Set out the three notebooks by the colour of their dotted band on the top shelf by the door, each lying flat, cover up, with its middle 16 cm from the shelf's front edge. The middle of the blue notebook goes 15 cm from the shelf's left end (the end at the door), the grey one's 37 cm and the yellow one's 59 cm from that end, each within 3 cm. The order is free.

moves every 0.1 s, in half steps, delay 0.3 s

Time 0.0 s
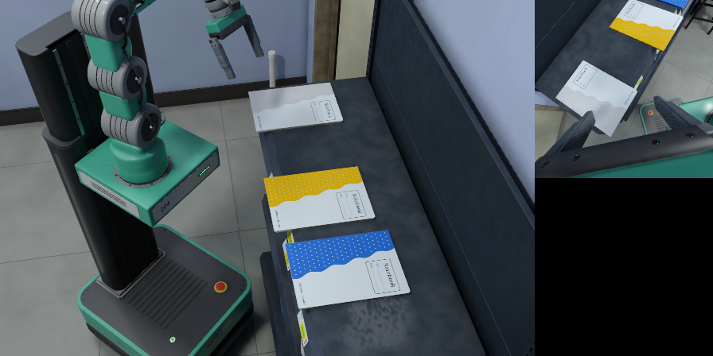C548 R483750580534590473439500421110e409680536

hold
R503502493
R507504483500502500500
R520508460498504498500
R532512434495508497500
R545516412495510497500
R553518395495512497500
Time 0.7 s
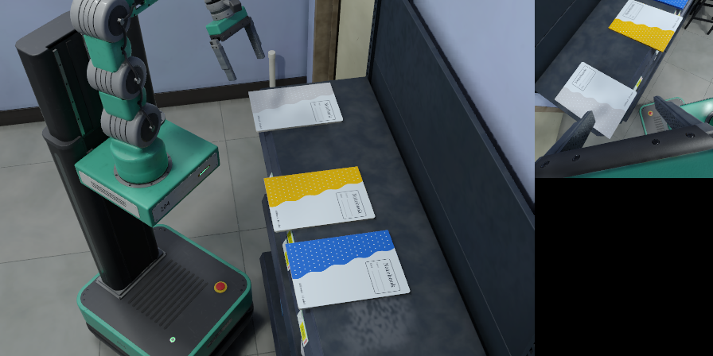C548 R485750576534590472438500422110e408680535

R556520388495512495500
R555522386493512493500
R555522386493512493500
R557522384493512495500
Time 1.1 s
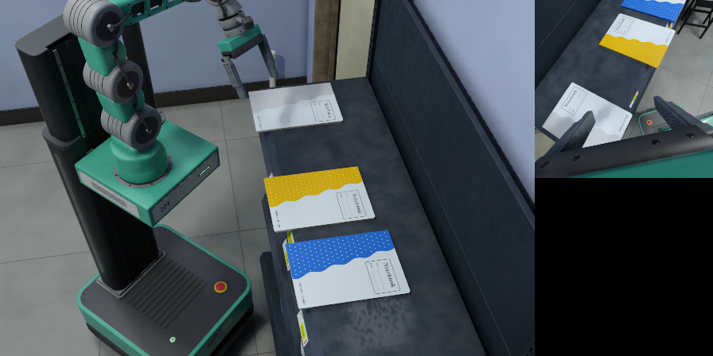C548 R495754556533588467432499427110e404680532

R557522386495512495500
R557522386493512493500
R557522386493512493500
R557522386493512493500
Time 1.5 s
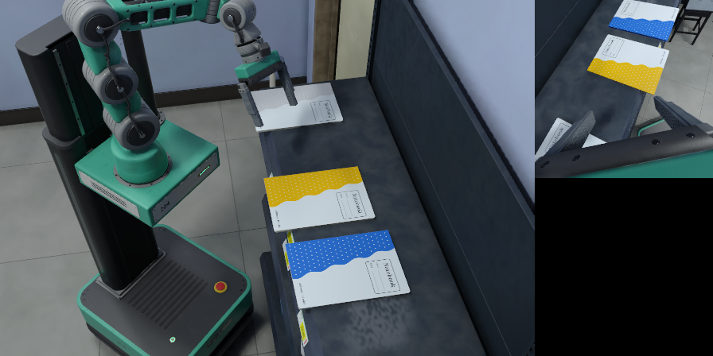C548 R508760531533586460425498434110e403680534

R555522386493512493500
R555522386493512493500
R557524386493512495500
R557524386493512495500
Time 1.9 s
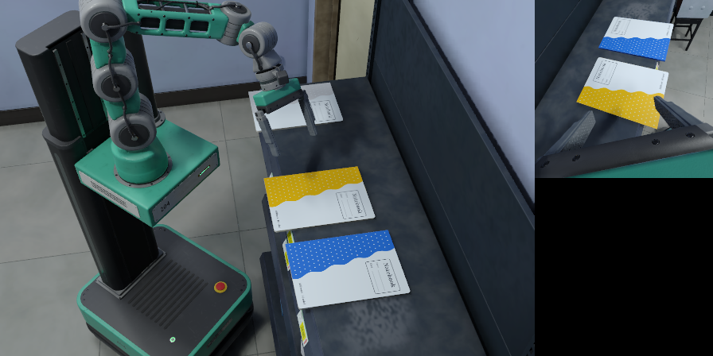C548 R519764508532583454419498441110e411680538

R557526386493512493500
R557526386493512493500
R557528386493512493500
R557528386493512493500
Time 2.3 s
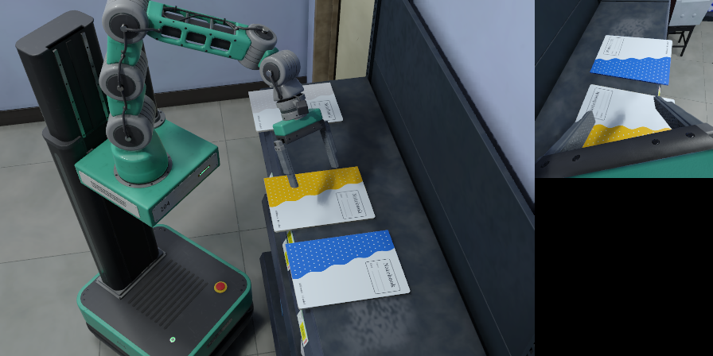C548 R529769488530581449415498447110e426682537

R555530386491512493500
R555532386491512495500
R553534397493510495500
R548534406493510495500
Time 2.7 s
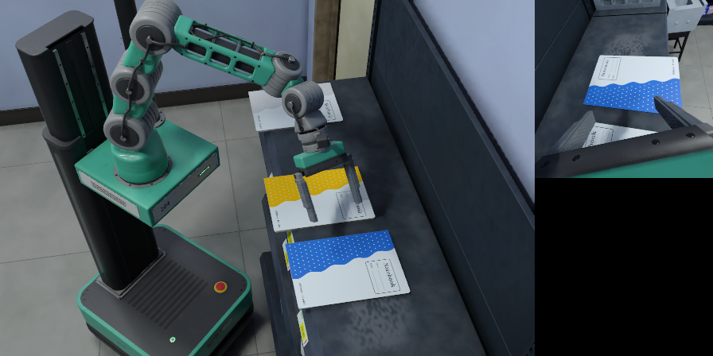C548 R541775462527577443410499456110e442687531

R536526430495508495500
R523520454495504497500
R513510476
R505504491498500498500
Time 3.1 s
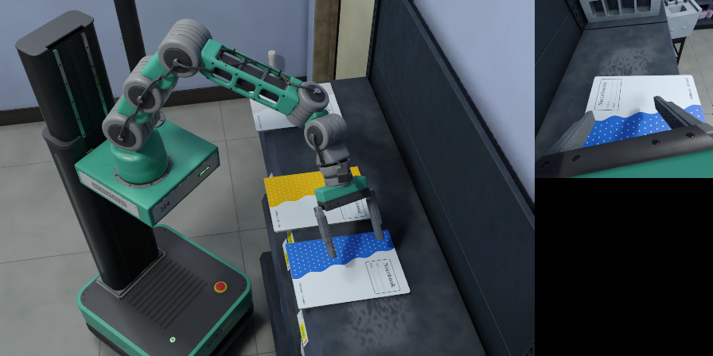C548 R549781446525575439408499462110e456697523

hold
hold
hold
hold
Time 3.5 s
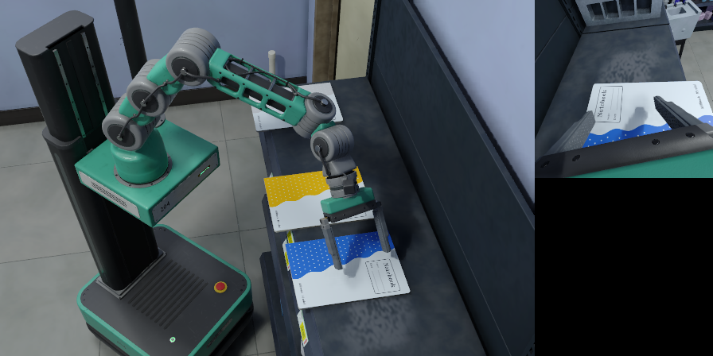C548 R551783443525574438407500462110e458699522

R502504500
R502510500
R504512499
R502512500
R502512500
R500514500
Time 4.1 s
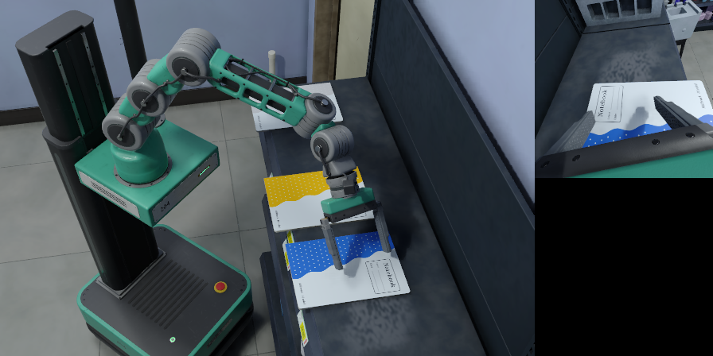C548 R551784443525574438407500462110e459699522

R500512500
R500512500
R500512500
R500512500
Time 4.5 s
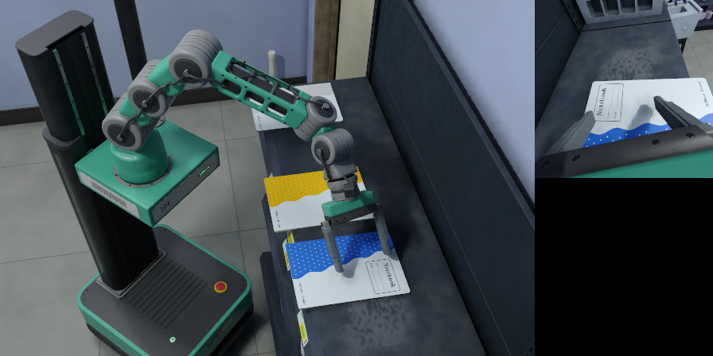C548 R551786443525574438407500462110e459700522

R500512500
R500512500
R500512500
R500500500
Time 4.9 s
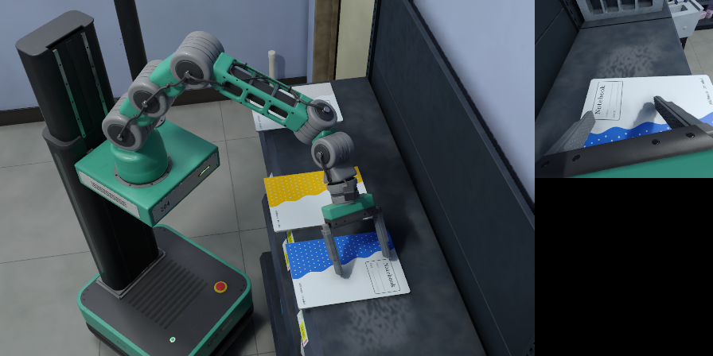C548 R551789443525574438407500462110e460701521

hold
hold
hold
hold
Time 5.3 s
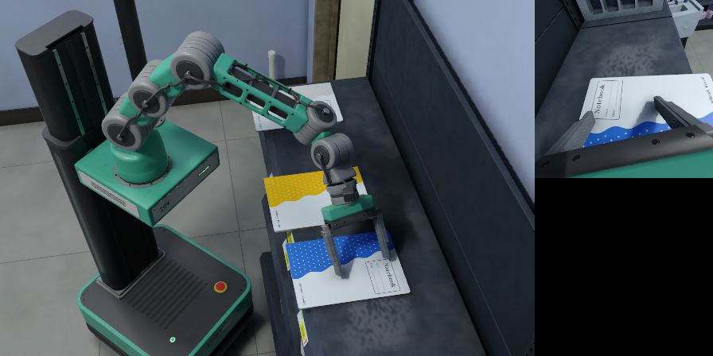C548 R551789443525574438407500462110e460701521

hold
R498504498
R498508498
R497510490
R493510479
R487510455
R480510436
R475510419
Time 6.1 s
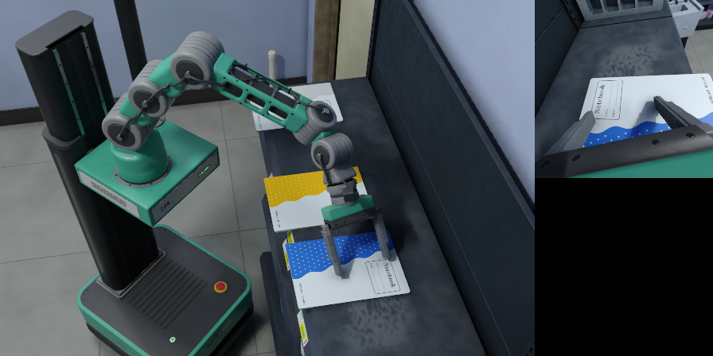C548 R551789443526574437407500462110e460701521

R472510411
R475510415
R476510425
R481510444
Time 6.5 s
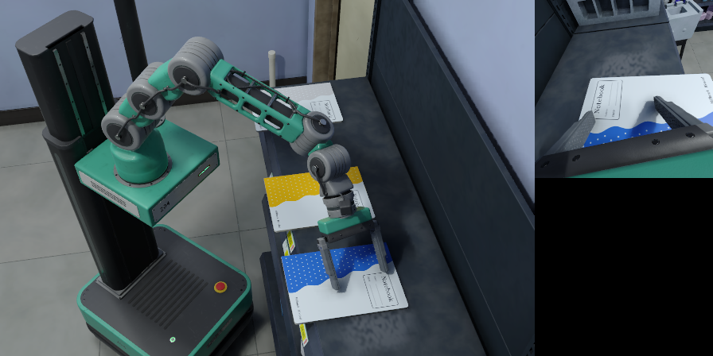C548 R547789428526574438407500462110e459702514

R487510466
R493510483
hold
hold
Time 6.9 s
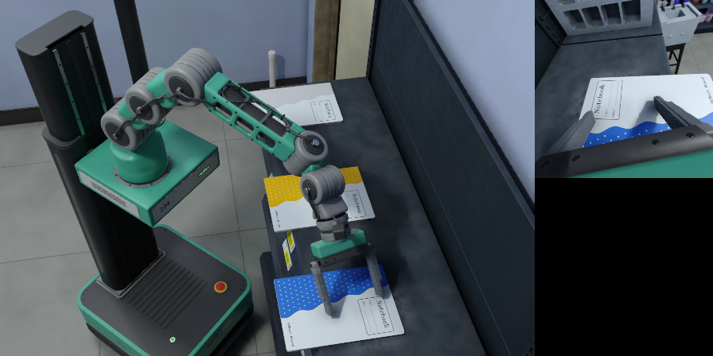C548 R544789417526574438407500462110e458704509

R498510498
hold
R498508498
R498504498
R497496507
R495482523500496500500
R494470552500492500500
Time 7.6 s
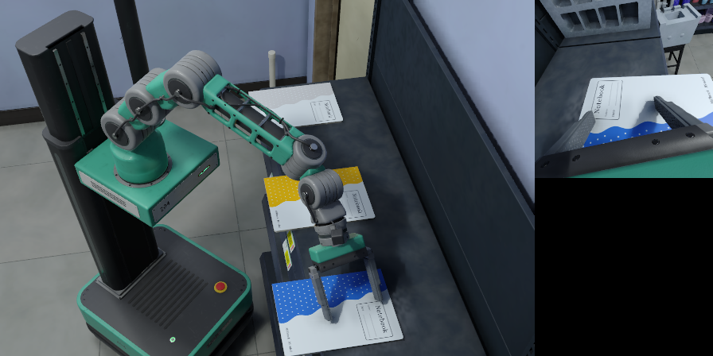C548 R543789415526574437407500462110e458704509

R490462580502486500500
R487468603502484502500
R484476620502480502500
R481484630502480502500
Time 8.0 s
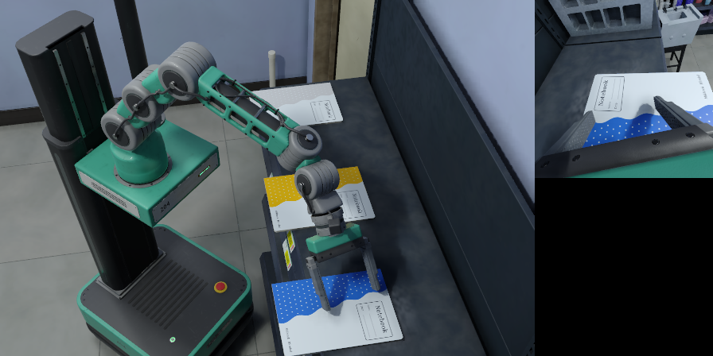C548 R542783427530574440410500456110e453698514

R482490632502478502500
R482494632503478504500
R482500634505478503500
R482500632504480501500
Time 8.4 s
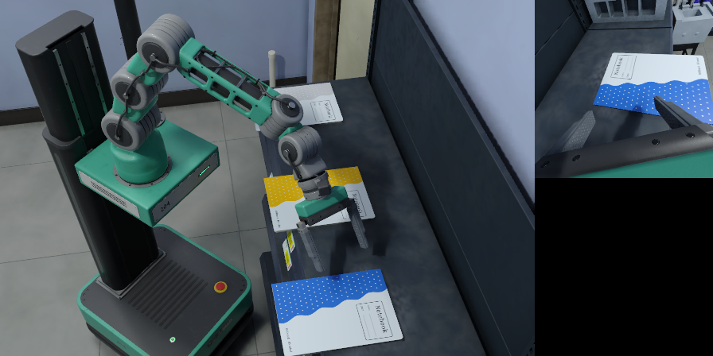C548 R538780453538574445417500444110e441688525

R482506632502480502500
R483512626503480504500
R485518614503482504500
R489518589502486502500
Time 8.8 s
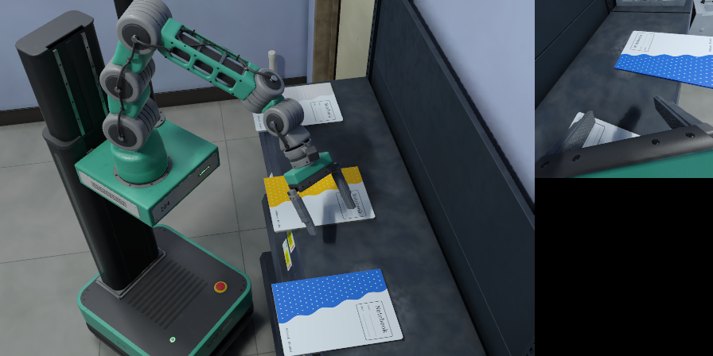C548 R535780476544575451425500434110e429683534

R493516560502490502500
R497512533
R498506512
R501502504502498500500
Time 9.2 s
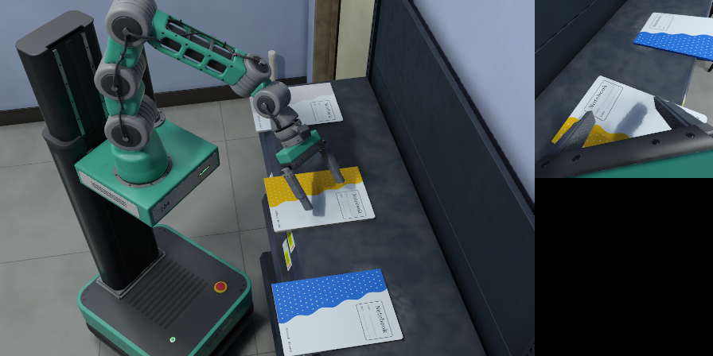C548 R532783495547576456432499427110e424682537

hold
hold
R500504498
R498510498
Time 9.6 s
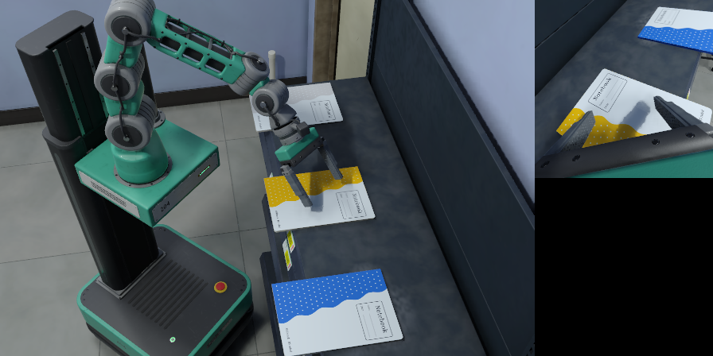C548 R532784496548577457433500426110e424682537

R498518498
R498524500
R502524498
R505520493
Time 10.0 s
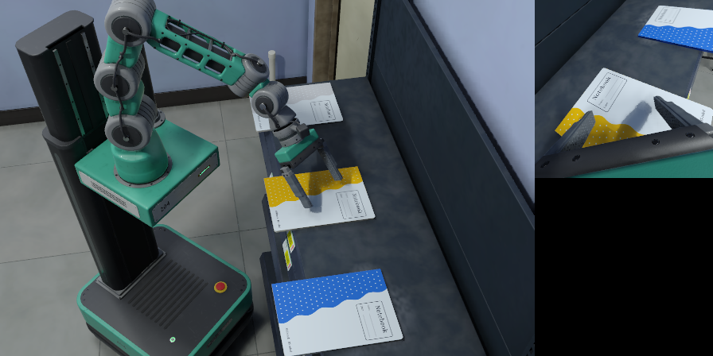C548 R532786496548577457433500426110e424682537

R515512481
R525510468
R545510449
R555510437
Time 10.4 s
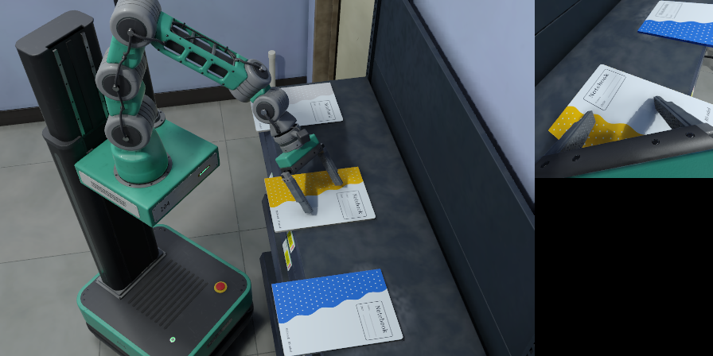C548 R533789495548577457433500426110e427683537

R562510428
R562510426
R558510430
R549510440
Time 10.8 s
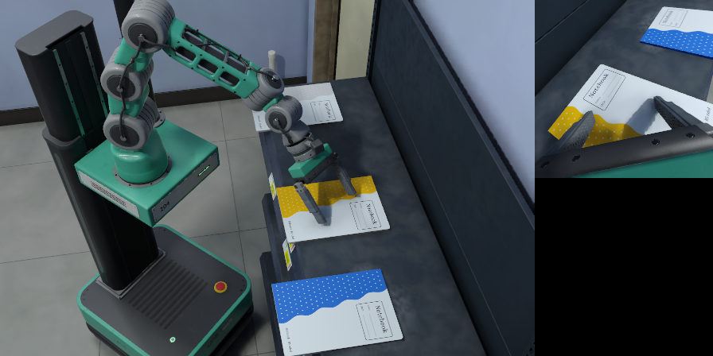C548 R543789483548577457433500426110e437686533

R536510456
R522510470
R510510486
hold
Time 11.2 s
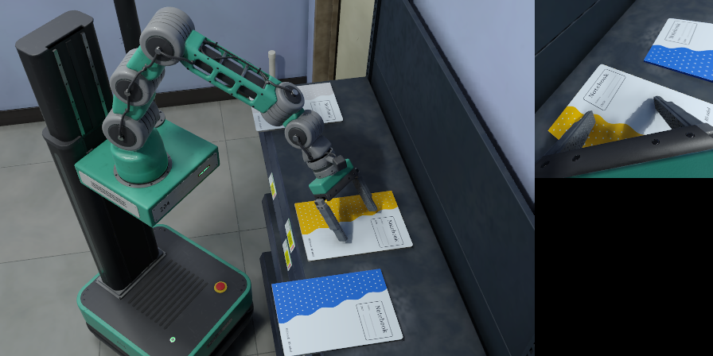C548 R553789472548577457433500426110e446690528

hold
R502506498
R500500500
R496490515
R489478534500496500500
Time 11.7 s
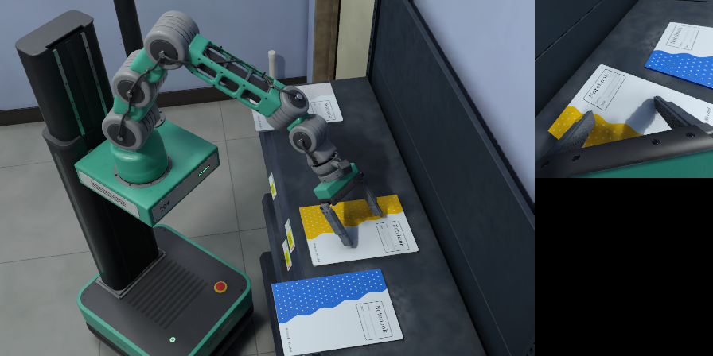C548 R555789470548577457433500426110e447691527

R481468564500494500500
R473470589500492502500
R466476610500490502500
R462482621500490502500
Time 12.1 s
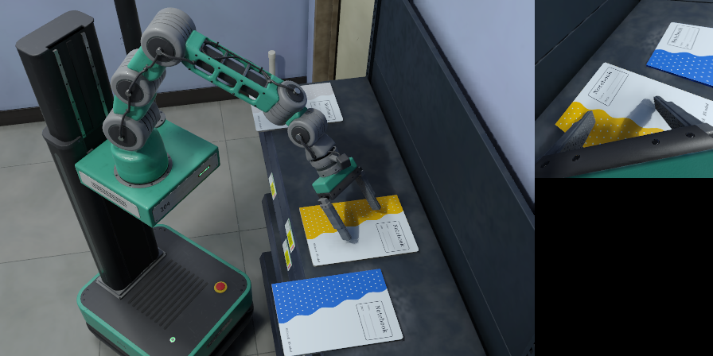C548 R553786476549577458435500424110e442689530

R460488625502488502500
R461490629502488502500
R461492627502490502500
R459494630500490502500
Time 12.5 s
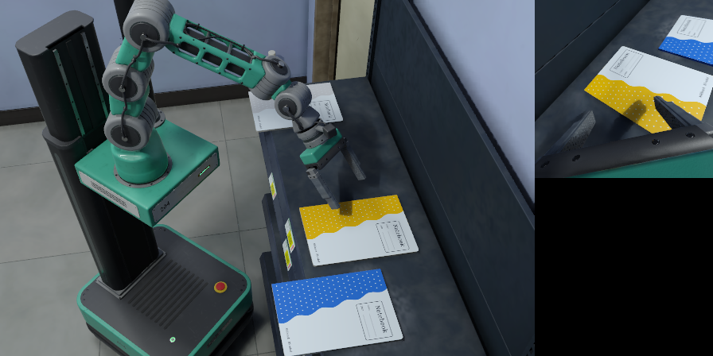C548 R546782500551577462441500420110e431684537

R460496625500488502500
R462498625502488502500
R461500627502488502500
R461500629500488502500
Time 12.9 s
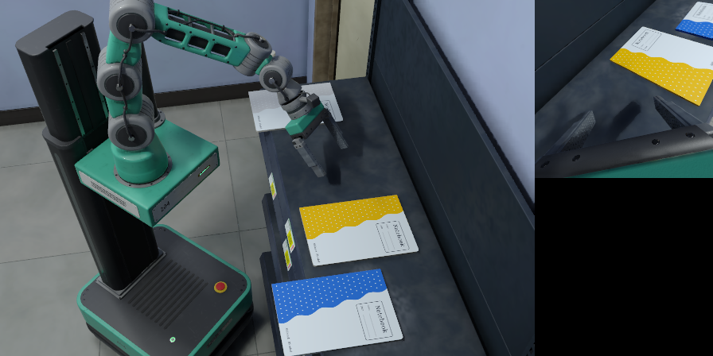C548 R537780528554577467448500415110e422682541

R461502627500488502500
R461504627503488504500
R461508629503488504500
R461512627502488502500
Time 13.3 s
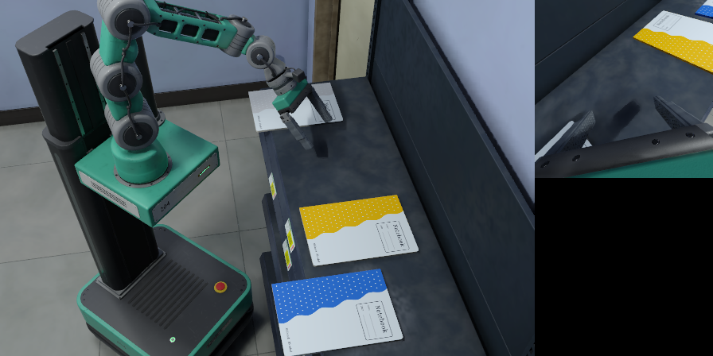C548 R529780554556577471455500411110e419682543

R463516617500490502500
R469516600500492502500
R479516572500494502500
R487512545
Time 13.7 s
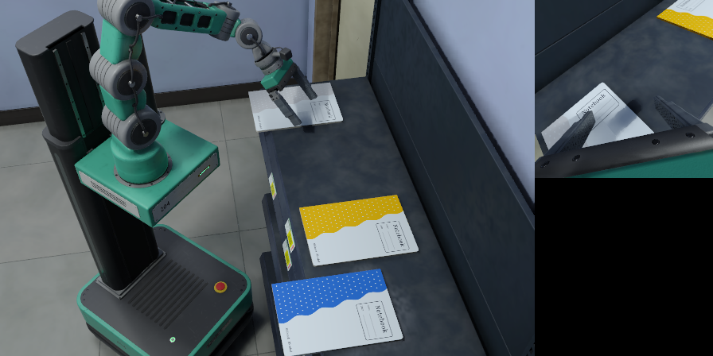C548 R522782575557578475461500408110e420683548

R495506519502498500500
R499502506502498500500
hold
R500500500
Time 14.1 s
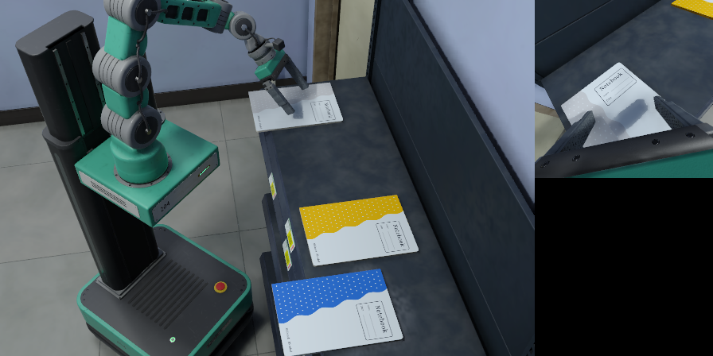C548 R519784586558578477463500407110e422684553

hold
R500502502
R500506500
R500514500
R498522500
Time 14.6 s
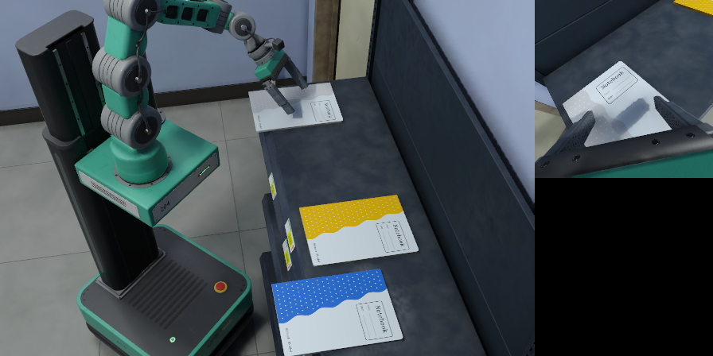C548 R519784586558579478464500407110e422684553

R500524500
R501522496
R506516485
R513510468
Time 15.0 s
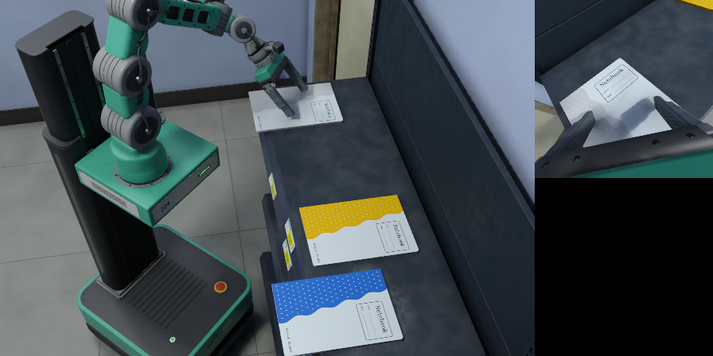C548 R519789586558579478464500407110e423684554

R524510444
R533510422
R537510409500500502500
R538510403
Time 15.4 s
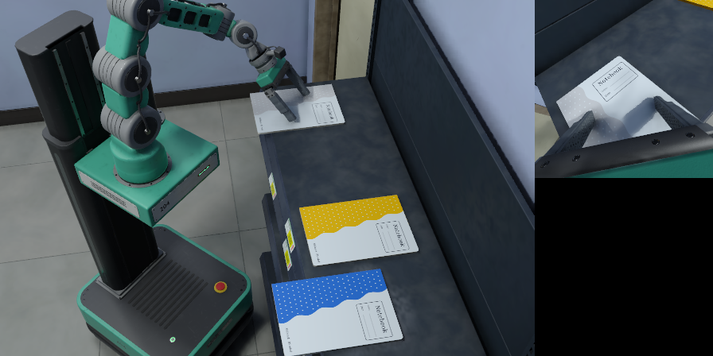C548 R522789581558578478464500407110e424684552

R540510401
R540510403
R540510403
R540510401
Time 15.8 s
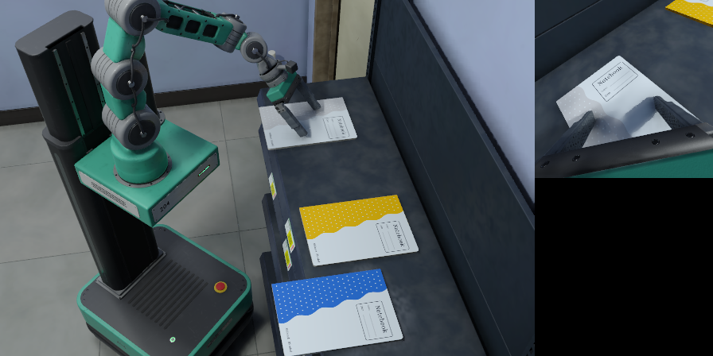C548 R530789561558579478464500407110e423683547

R540510401
R538510403
R536510407
R534510416
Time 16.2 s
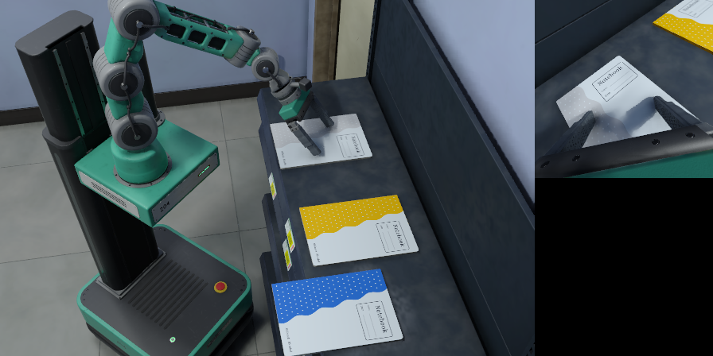C548 R538789544558579478464500407110e425683543

R526510433
R517510453
R508510472
hold
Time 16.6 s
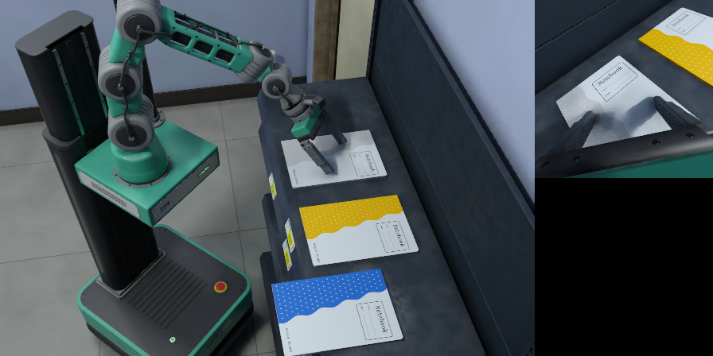C548 R544789529558579478464500407110e429684540

hold
hold
R500508498
R497502494500500502489
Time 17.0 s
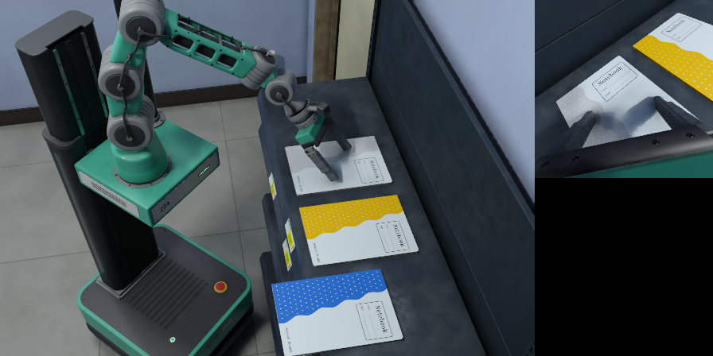C548 R546789525558578478464500407110e430684539

R492492485504502499500
R485482470508504499479
R473470445516510496500
R464470423521512493476
R453474404527516492500
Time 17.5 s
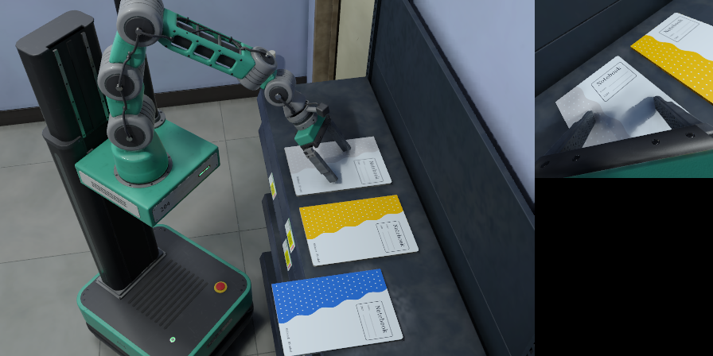C548 R544787521558579480462504407098e427683538

R448480395529516492485
R447484391531518491500
R447488389531518491491e490494485
R447490389529518492500e503496477
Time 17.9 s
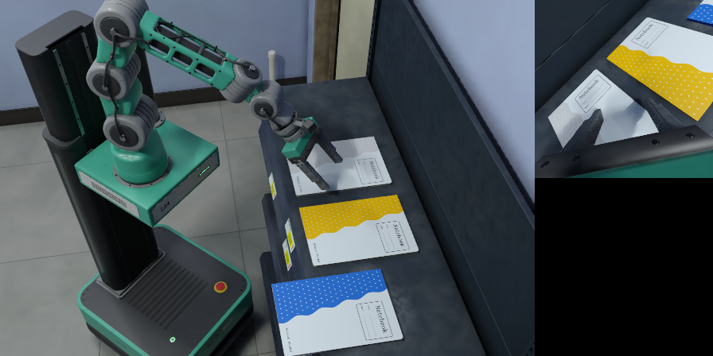C548 R534782502561578488453523415070e417682536

R449492388529518492500e511500468
R449494388529518492500e517506455
R448494386529516492500e519510440
R450494386529516490500
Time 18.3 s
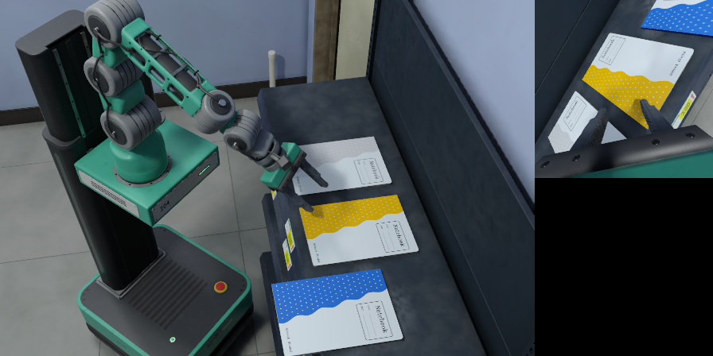C548 R525780483564576495446541426061e417681532

R450496384531518489500
R451498388531518491500
R451498388529518492500
R452500384529518490500
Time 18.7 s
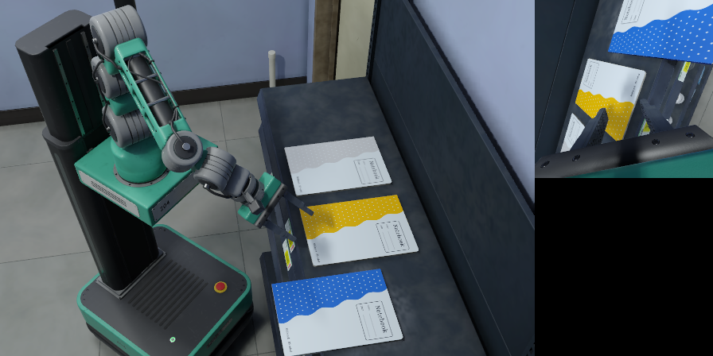C548 R514779460569572503442559444061e420684518

R454502384529518490500
R456506385531518491500
R458508387531518491500
R468512394527516490500
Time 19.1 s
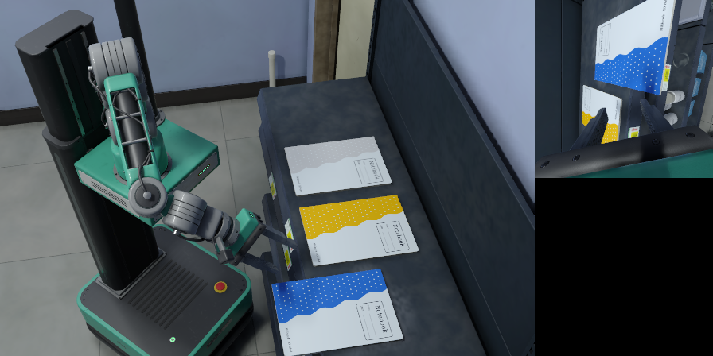C548 R504778437575566508440572465061e420692498

R476514409523514490500
R488514435517510493500
R496510460510506497500
R501506482504504497500
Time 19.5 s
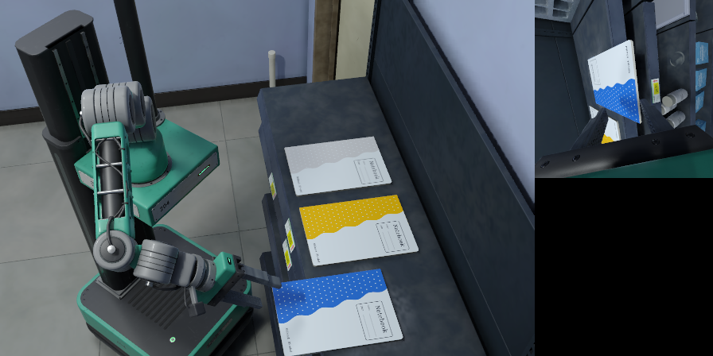C548 R496781414580559512442581488061e416708478

hold
hold
hold
R508504501
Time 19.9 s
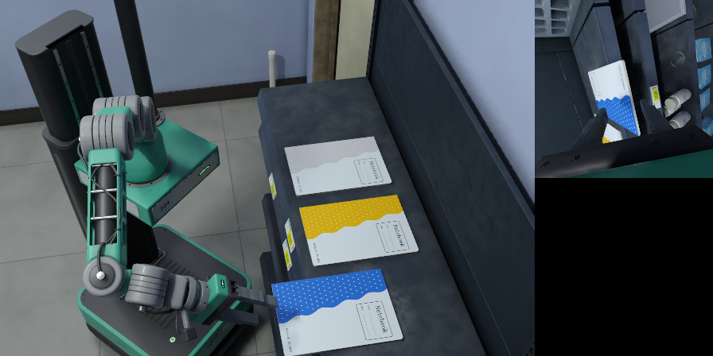C548 R496782411581558513443582491061e416714473

R516512502
R535524505
R550534509
R560540511
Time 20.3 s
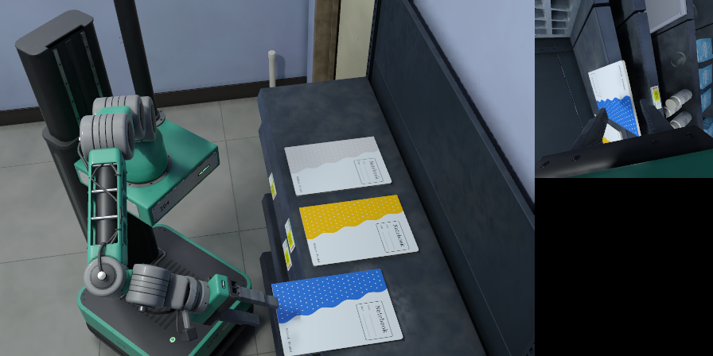C548 R498783411581558512443582491061e416714473

R562542511
R556534508
R546524507500502498484
R531500503
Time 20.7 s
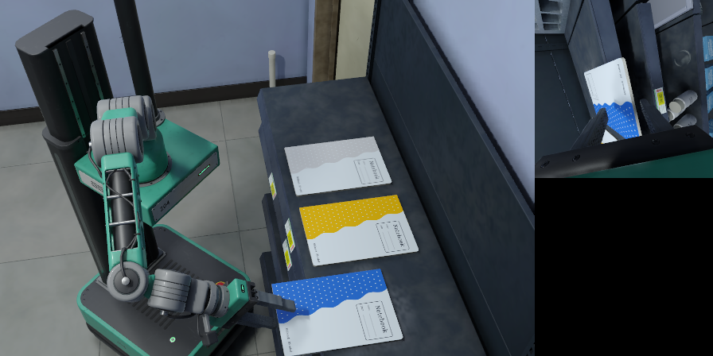C548 R509790413581558513443582491061e422717472

R518478501500502500472
R512450502
R510434502498500500460
R514420502500500500460
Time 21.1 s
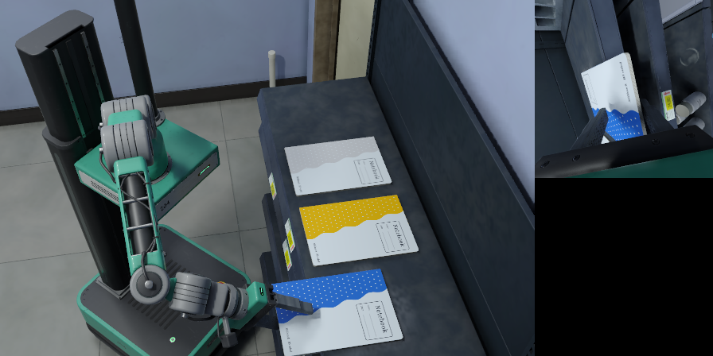C548 R516791413581557512443582492061e426718473

R521414503500500500460
R527414504500500500461
R529420506
R527426504
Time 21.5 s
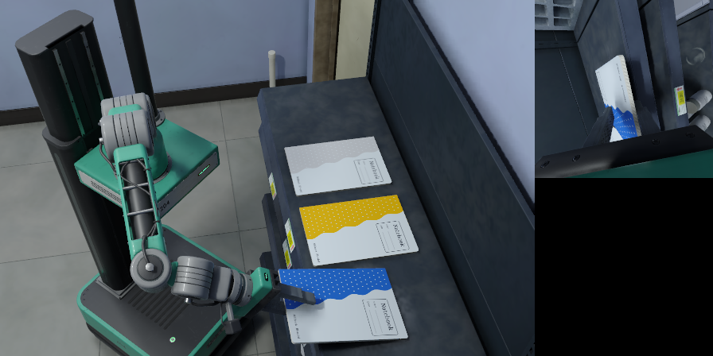C548 R519777414581557512443582492030e426713476

R521436505
R510446502
R506448501
R500458500
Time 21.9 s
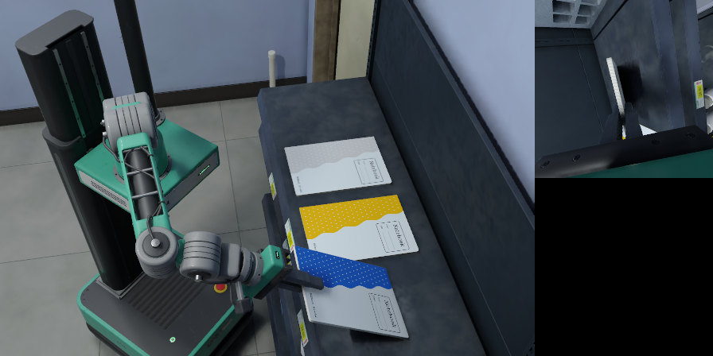C548 R524762415581557512443582492005e428711477

R500472500
R500486500
hold
hold
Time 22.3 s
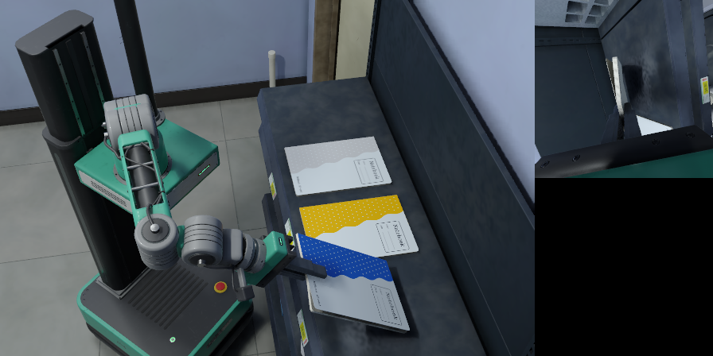C548 R525753415581558512443582492005e428712477

hold
R500498512
R500498528
R501494561
R501494587
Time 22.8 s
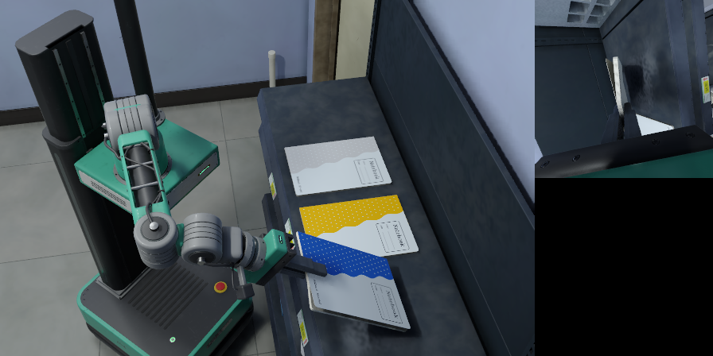C548 R525753415581558512443582492005e428711477

R499494613
R497494628
R498494636500498502500
R500494635
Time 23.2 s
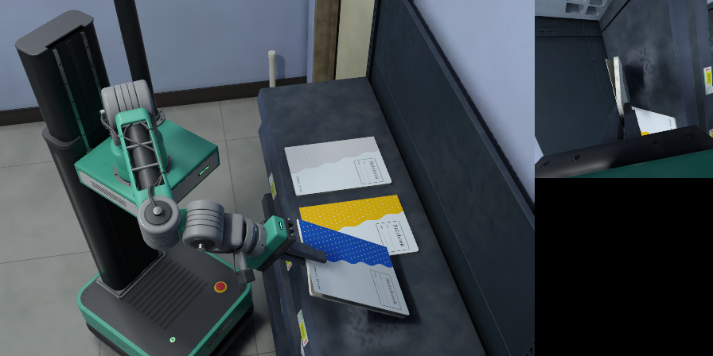C548 R525752428581557511443582492005e426696492

R500494635
R500494635
R498494634502498502500
R500496634
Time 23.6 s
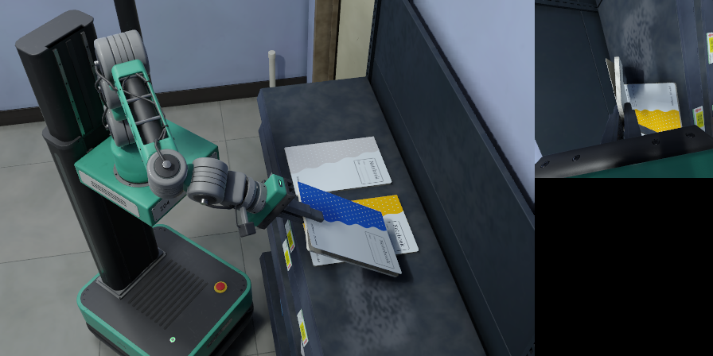C548 R525752455581558511443582491005e421684515

R500496635500498502500
R500496635
R498498634
R500498635
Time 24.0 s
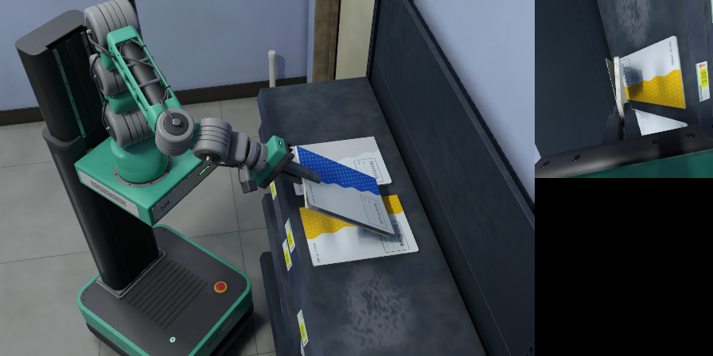C548 R526751482580559511442581492005e412681535

R500498635
R500498634
R498500634502498502500
R498502636
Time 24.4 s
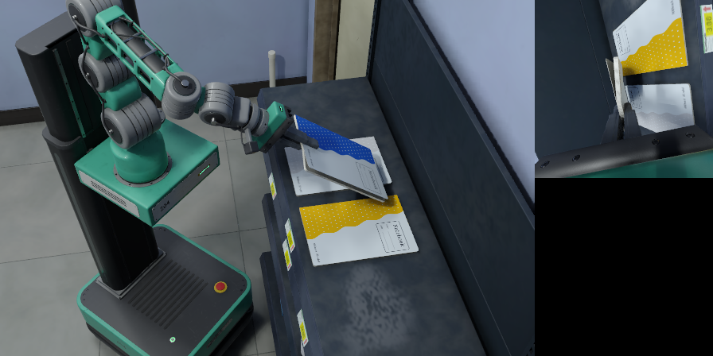C548 R526751510580560511441580491005e397682547

R500502635
R500504635
R501508637
R500514635500498500500
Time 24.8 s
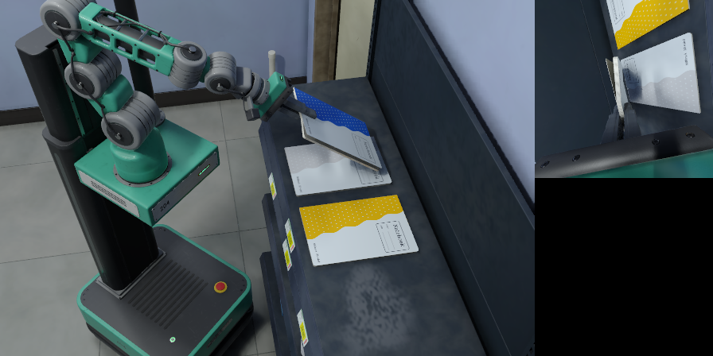C548 R526752536579561511440580491005e384685542

R501520627
R499526611
R499526585502498500500
R501524557
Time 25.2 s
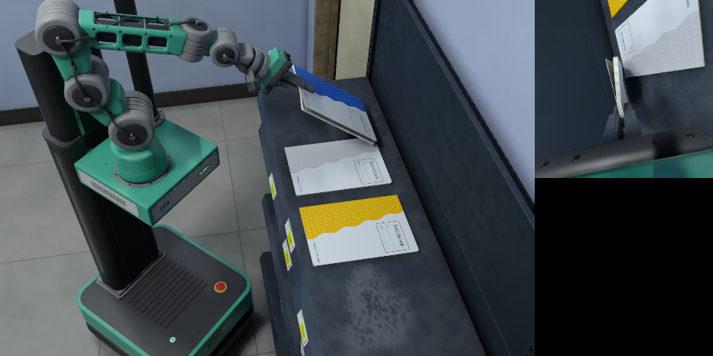C548 R526754563579561510440579491005e390684530

R500518528
R500512510500498500511
hold
hold
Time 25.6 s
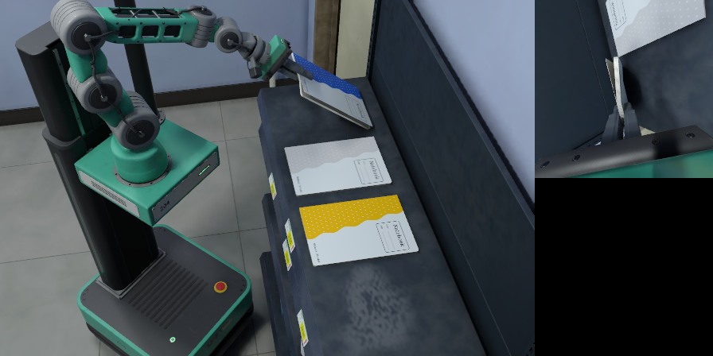C548 R526760578578561511439579491005e398682530

hold
hold
hold
R500502498500500500510
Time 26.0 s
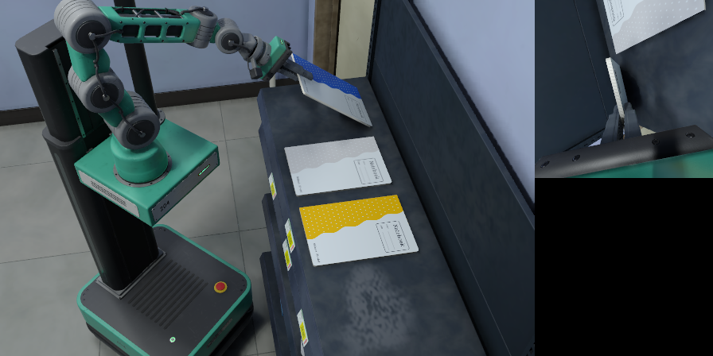C548 R526760579578561511440579491016e398682531

R496506499
R491514497500500500510
R484528498
R477542497500500500508
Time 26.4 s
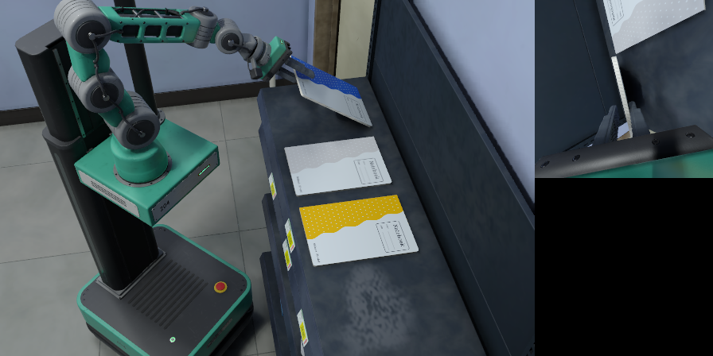C548 R526761579578561511440579491026e398682530

R473554496
R473562496500500500507
R477564495
R481560497
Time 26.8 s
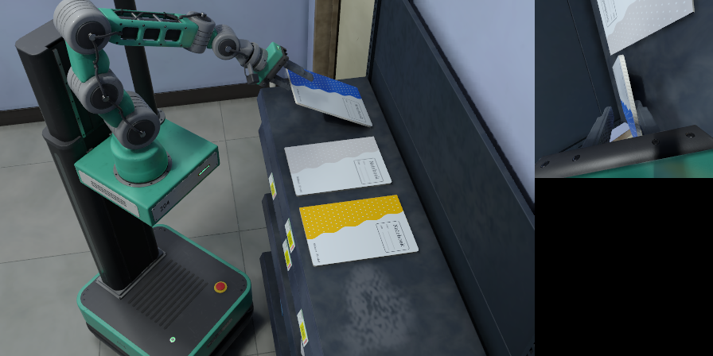C548 R523767578578561511440579491043e399682530

R488552498
R490542500
R494528501
R496516501
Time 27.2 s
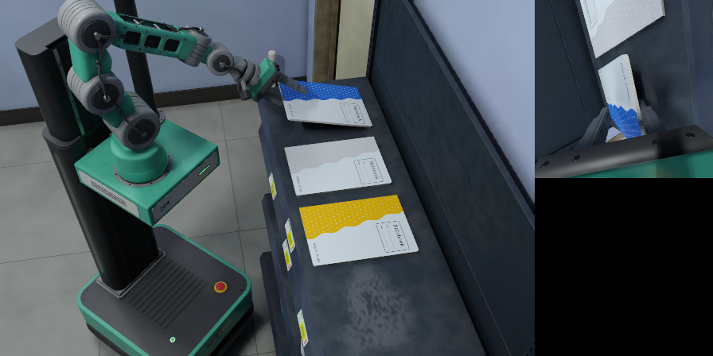C548 R518779577578561511440579491050e402683532

R498508498
hold
hold
hold
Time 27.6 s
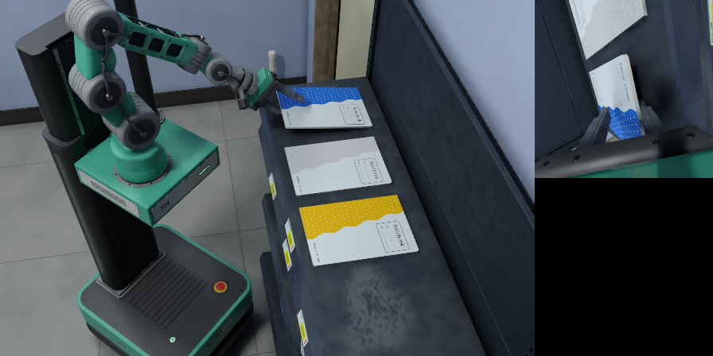C548 R517785577578561511440579491050e405683534

R498500500501500504500
R494500499499500506500
R486500498500500510500
R475504496498500514500
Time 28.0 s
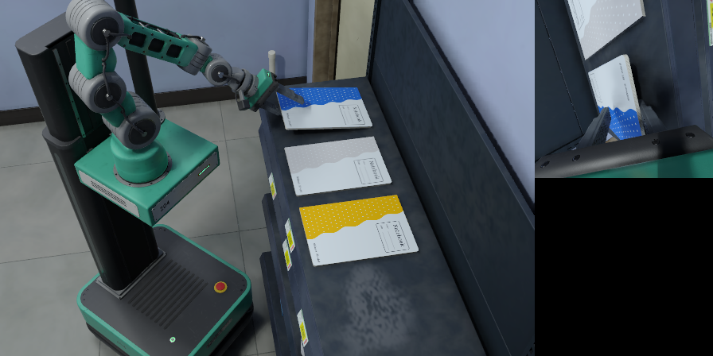C548 R517785577578562511439579491050e404683534

R469504495497500519500e473508484
R465502495497500523503
R465494495497500523500
R467484495497500519531
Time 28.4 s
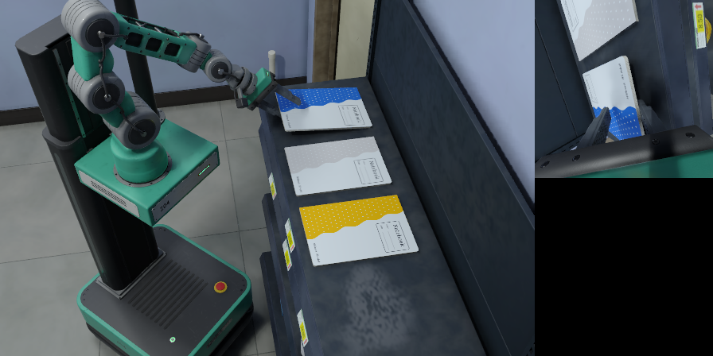C548 R513786577572569511432573490050e401683531

R469464495498500514500
R469442495499500508540
R469422495499500504540
R469408495498500502535
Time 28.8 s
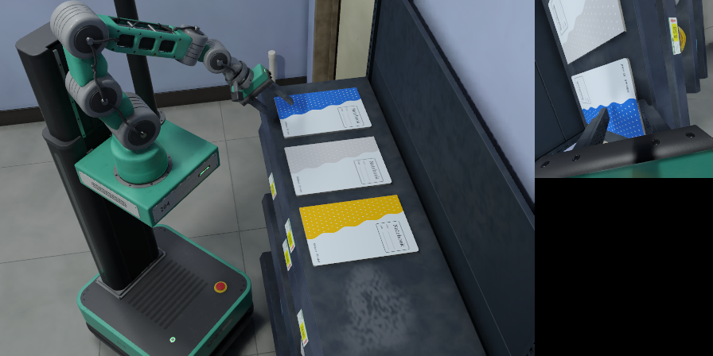C548 R506782576563577509423563489065e395684527

R471408496
R473418496
R481440497
R490464498
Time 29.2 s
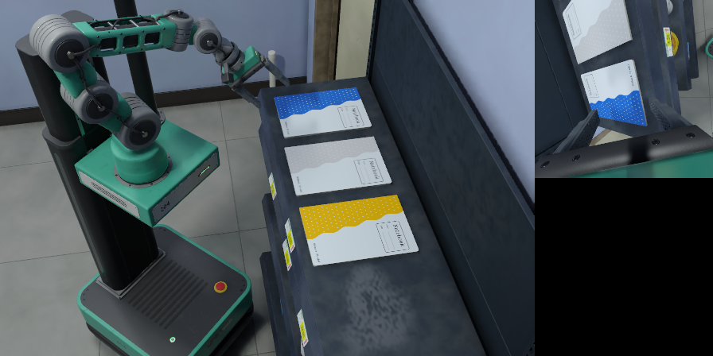C548 R500765575561578509423562488101e385688517

R496484499
hold
hold
R500500500
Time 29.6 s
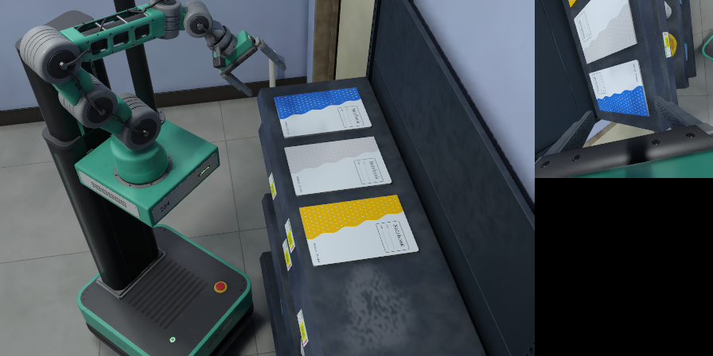C548 R497757574561579509422562488109e383690513

hold
hold
hold
hold
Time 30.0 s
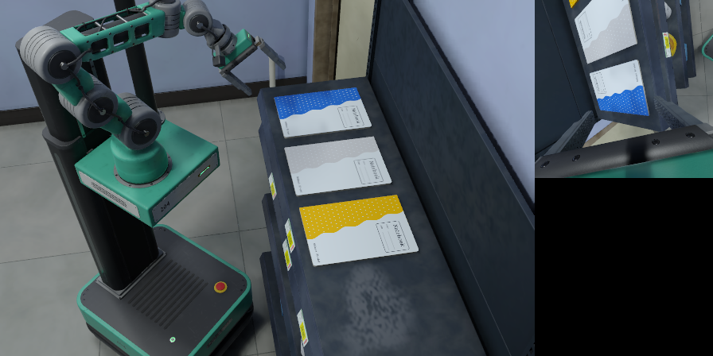C548 R497757574561579509422562488109e383689513

hold
hold
hold
hold
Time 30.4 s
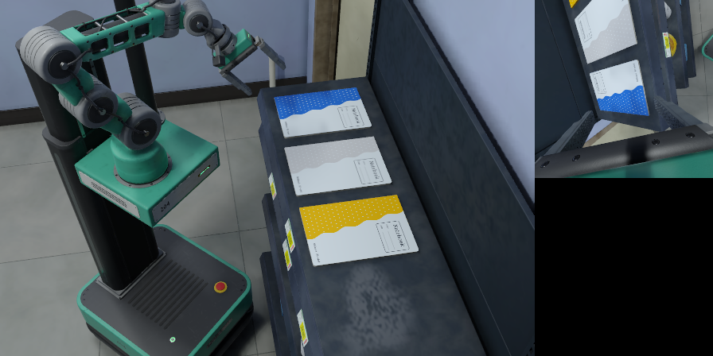C548 R497757574561579509422562488109e383689513

done
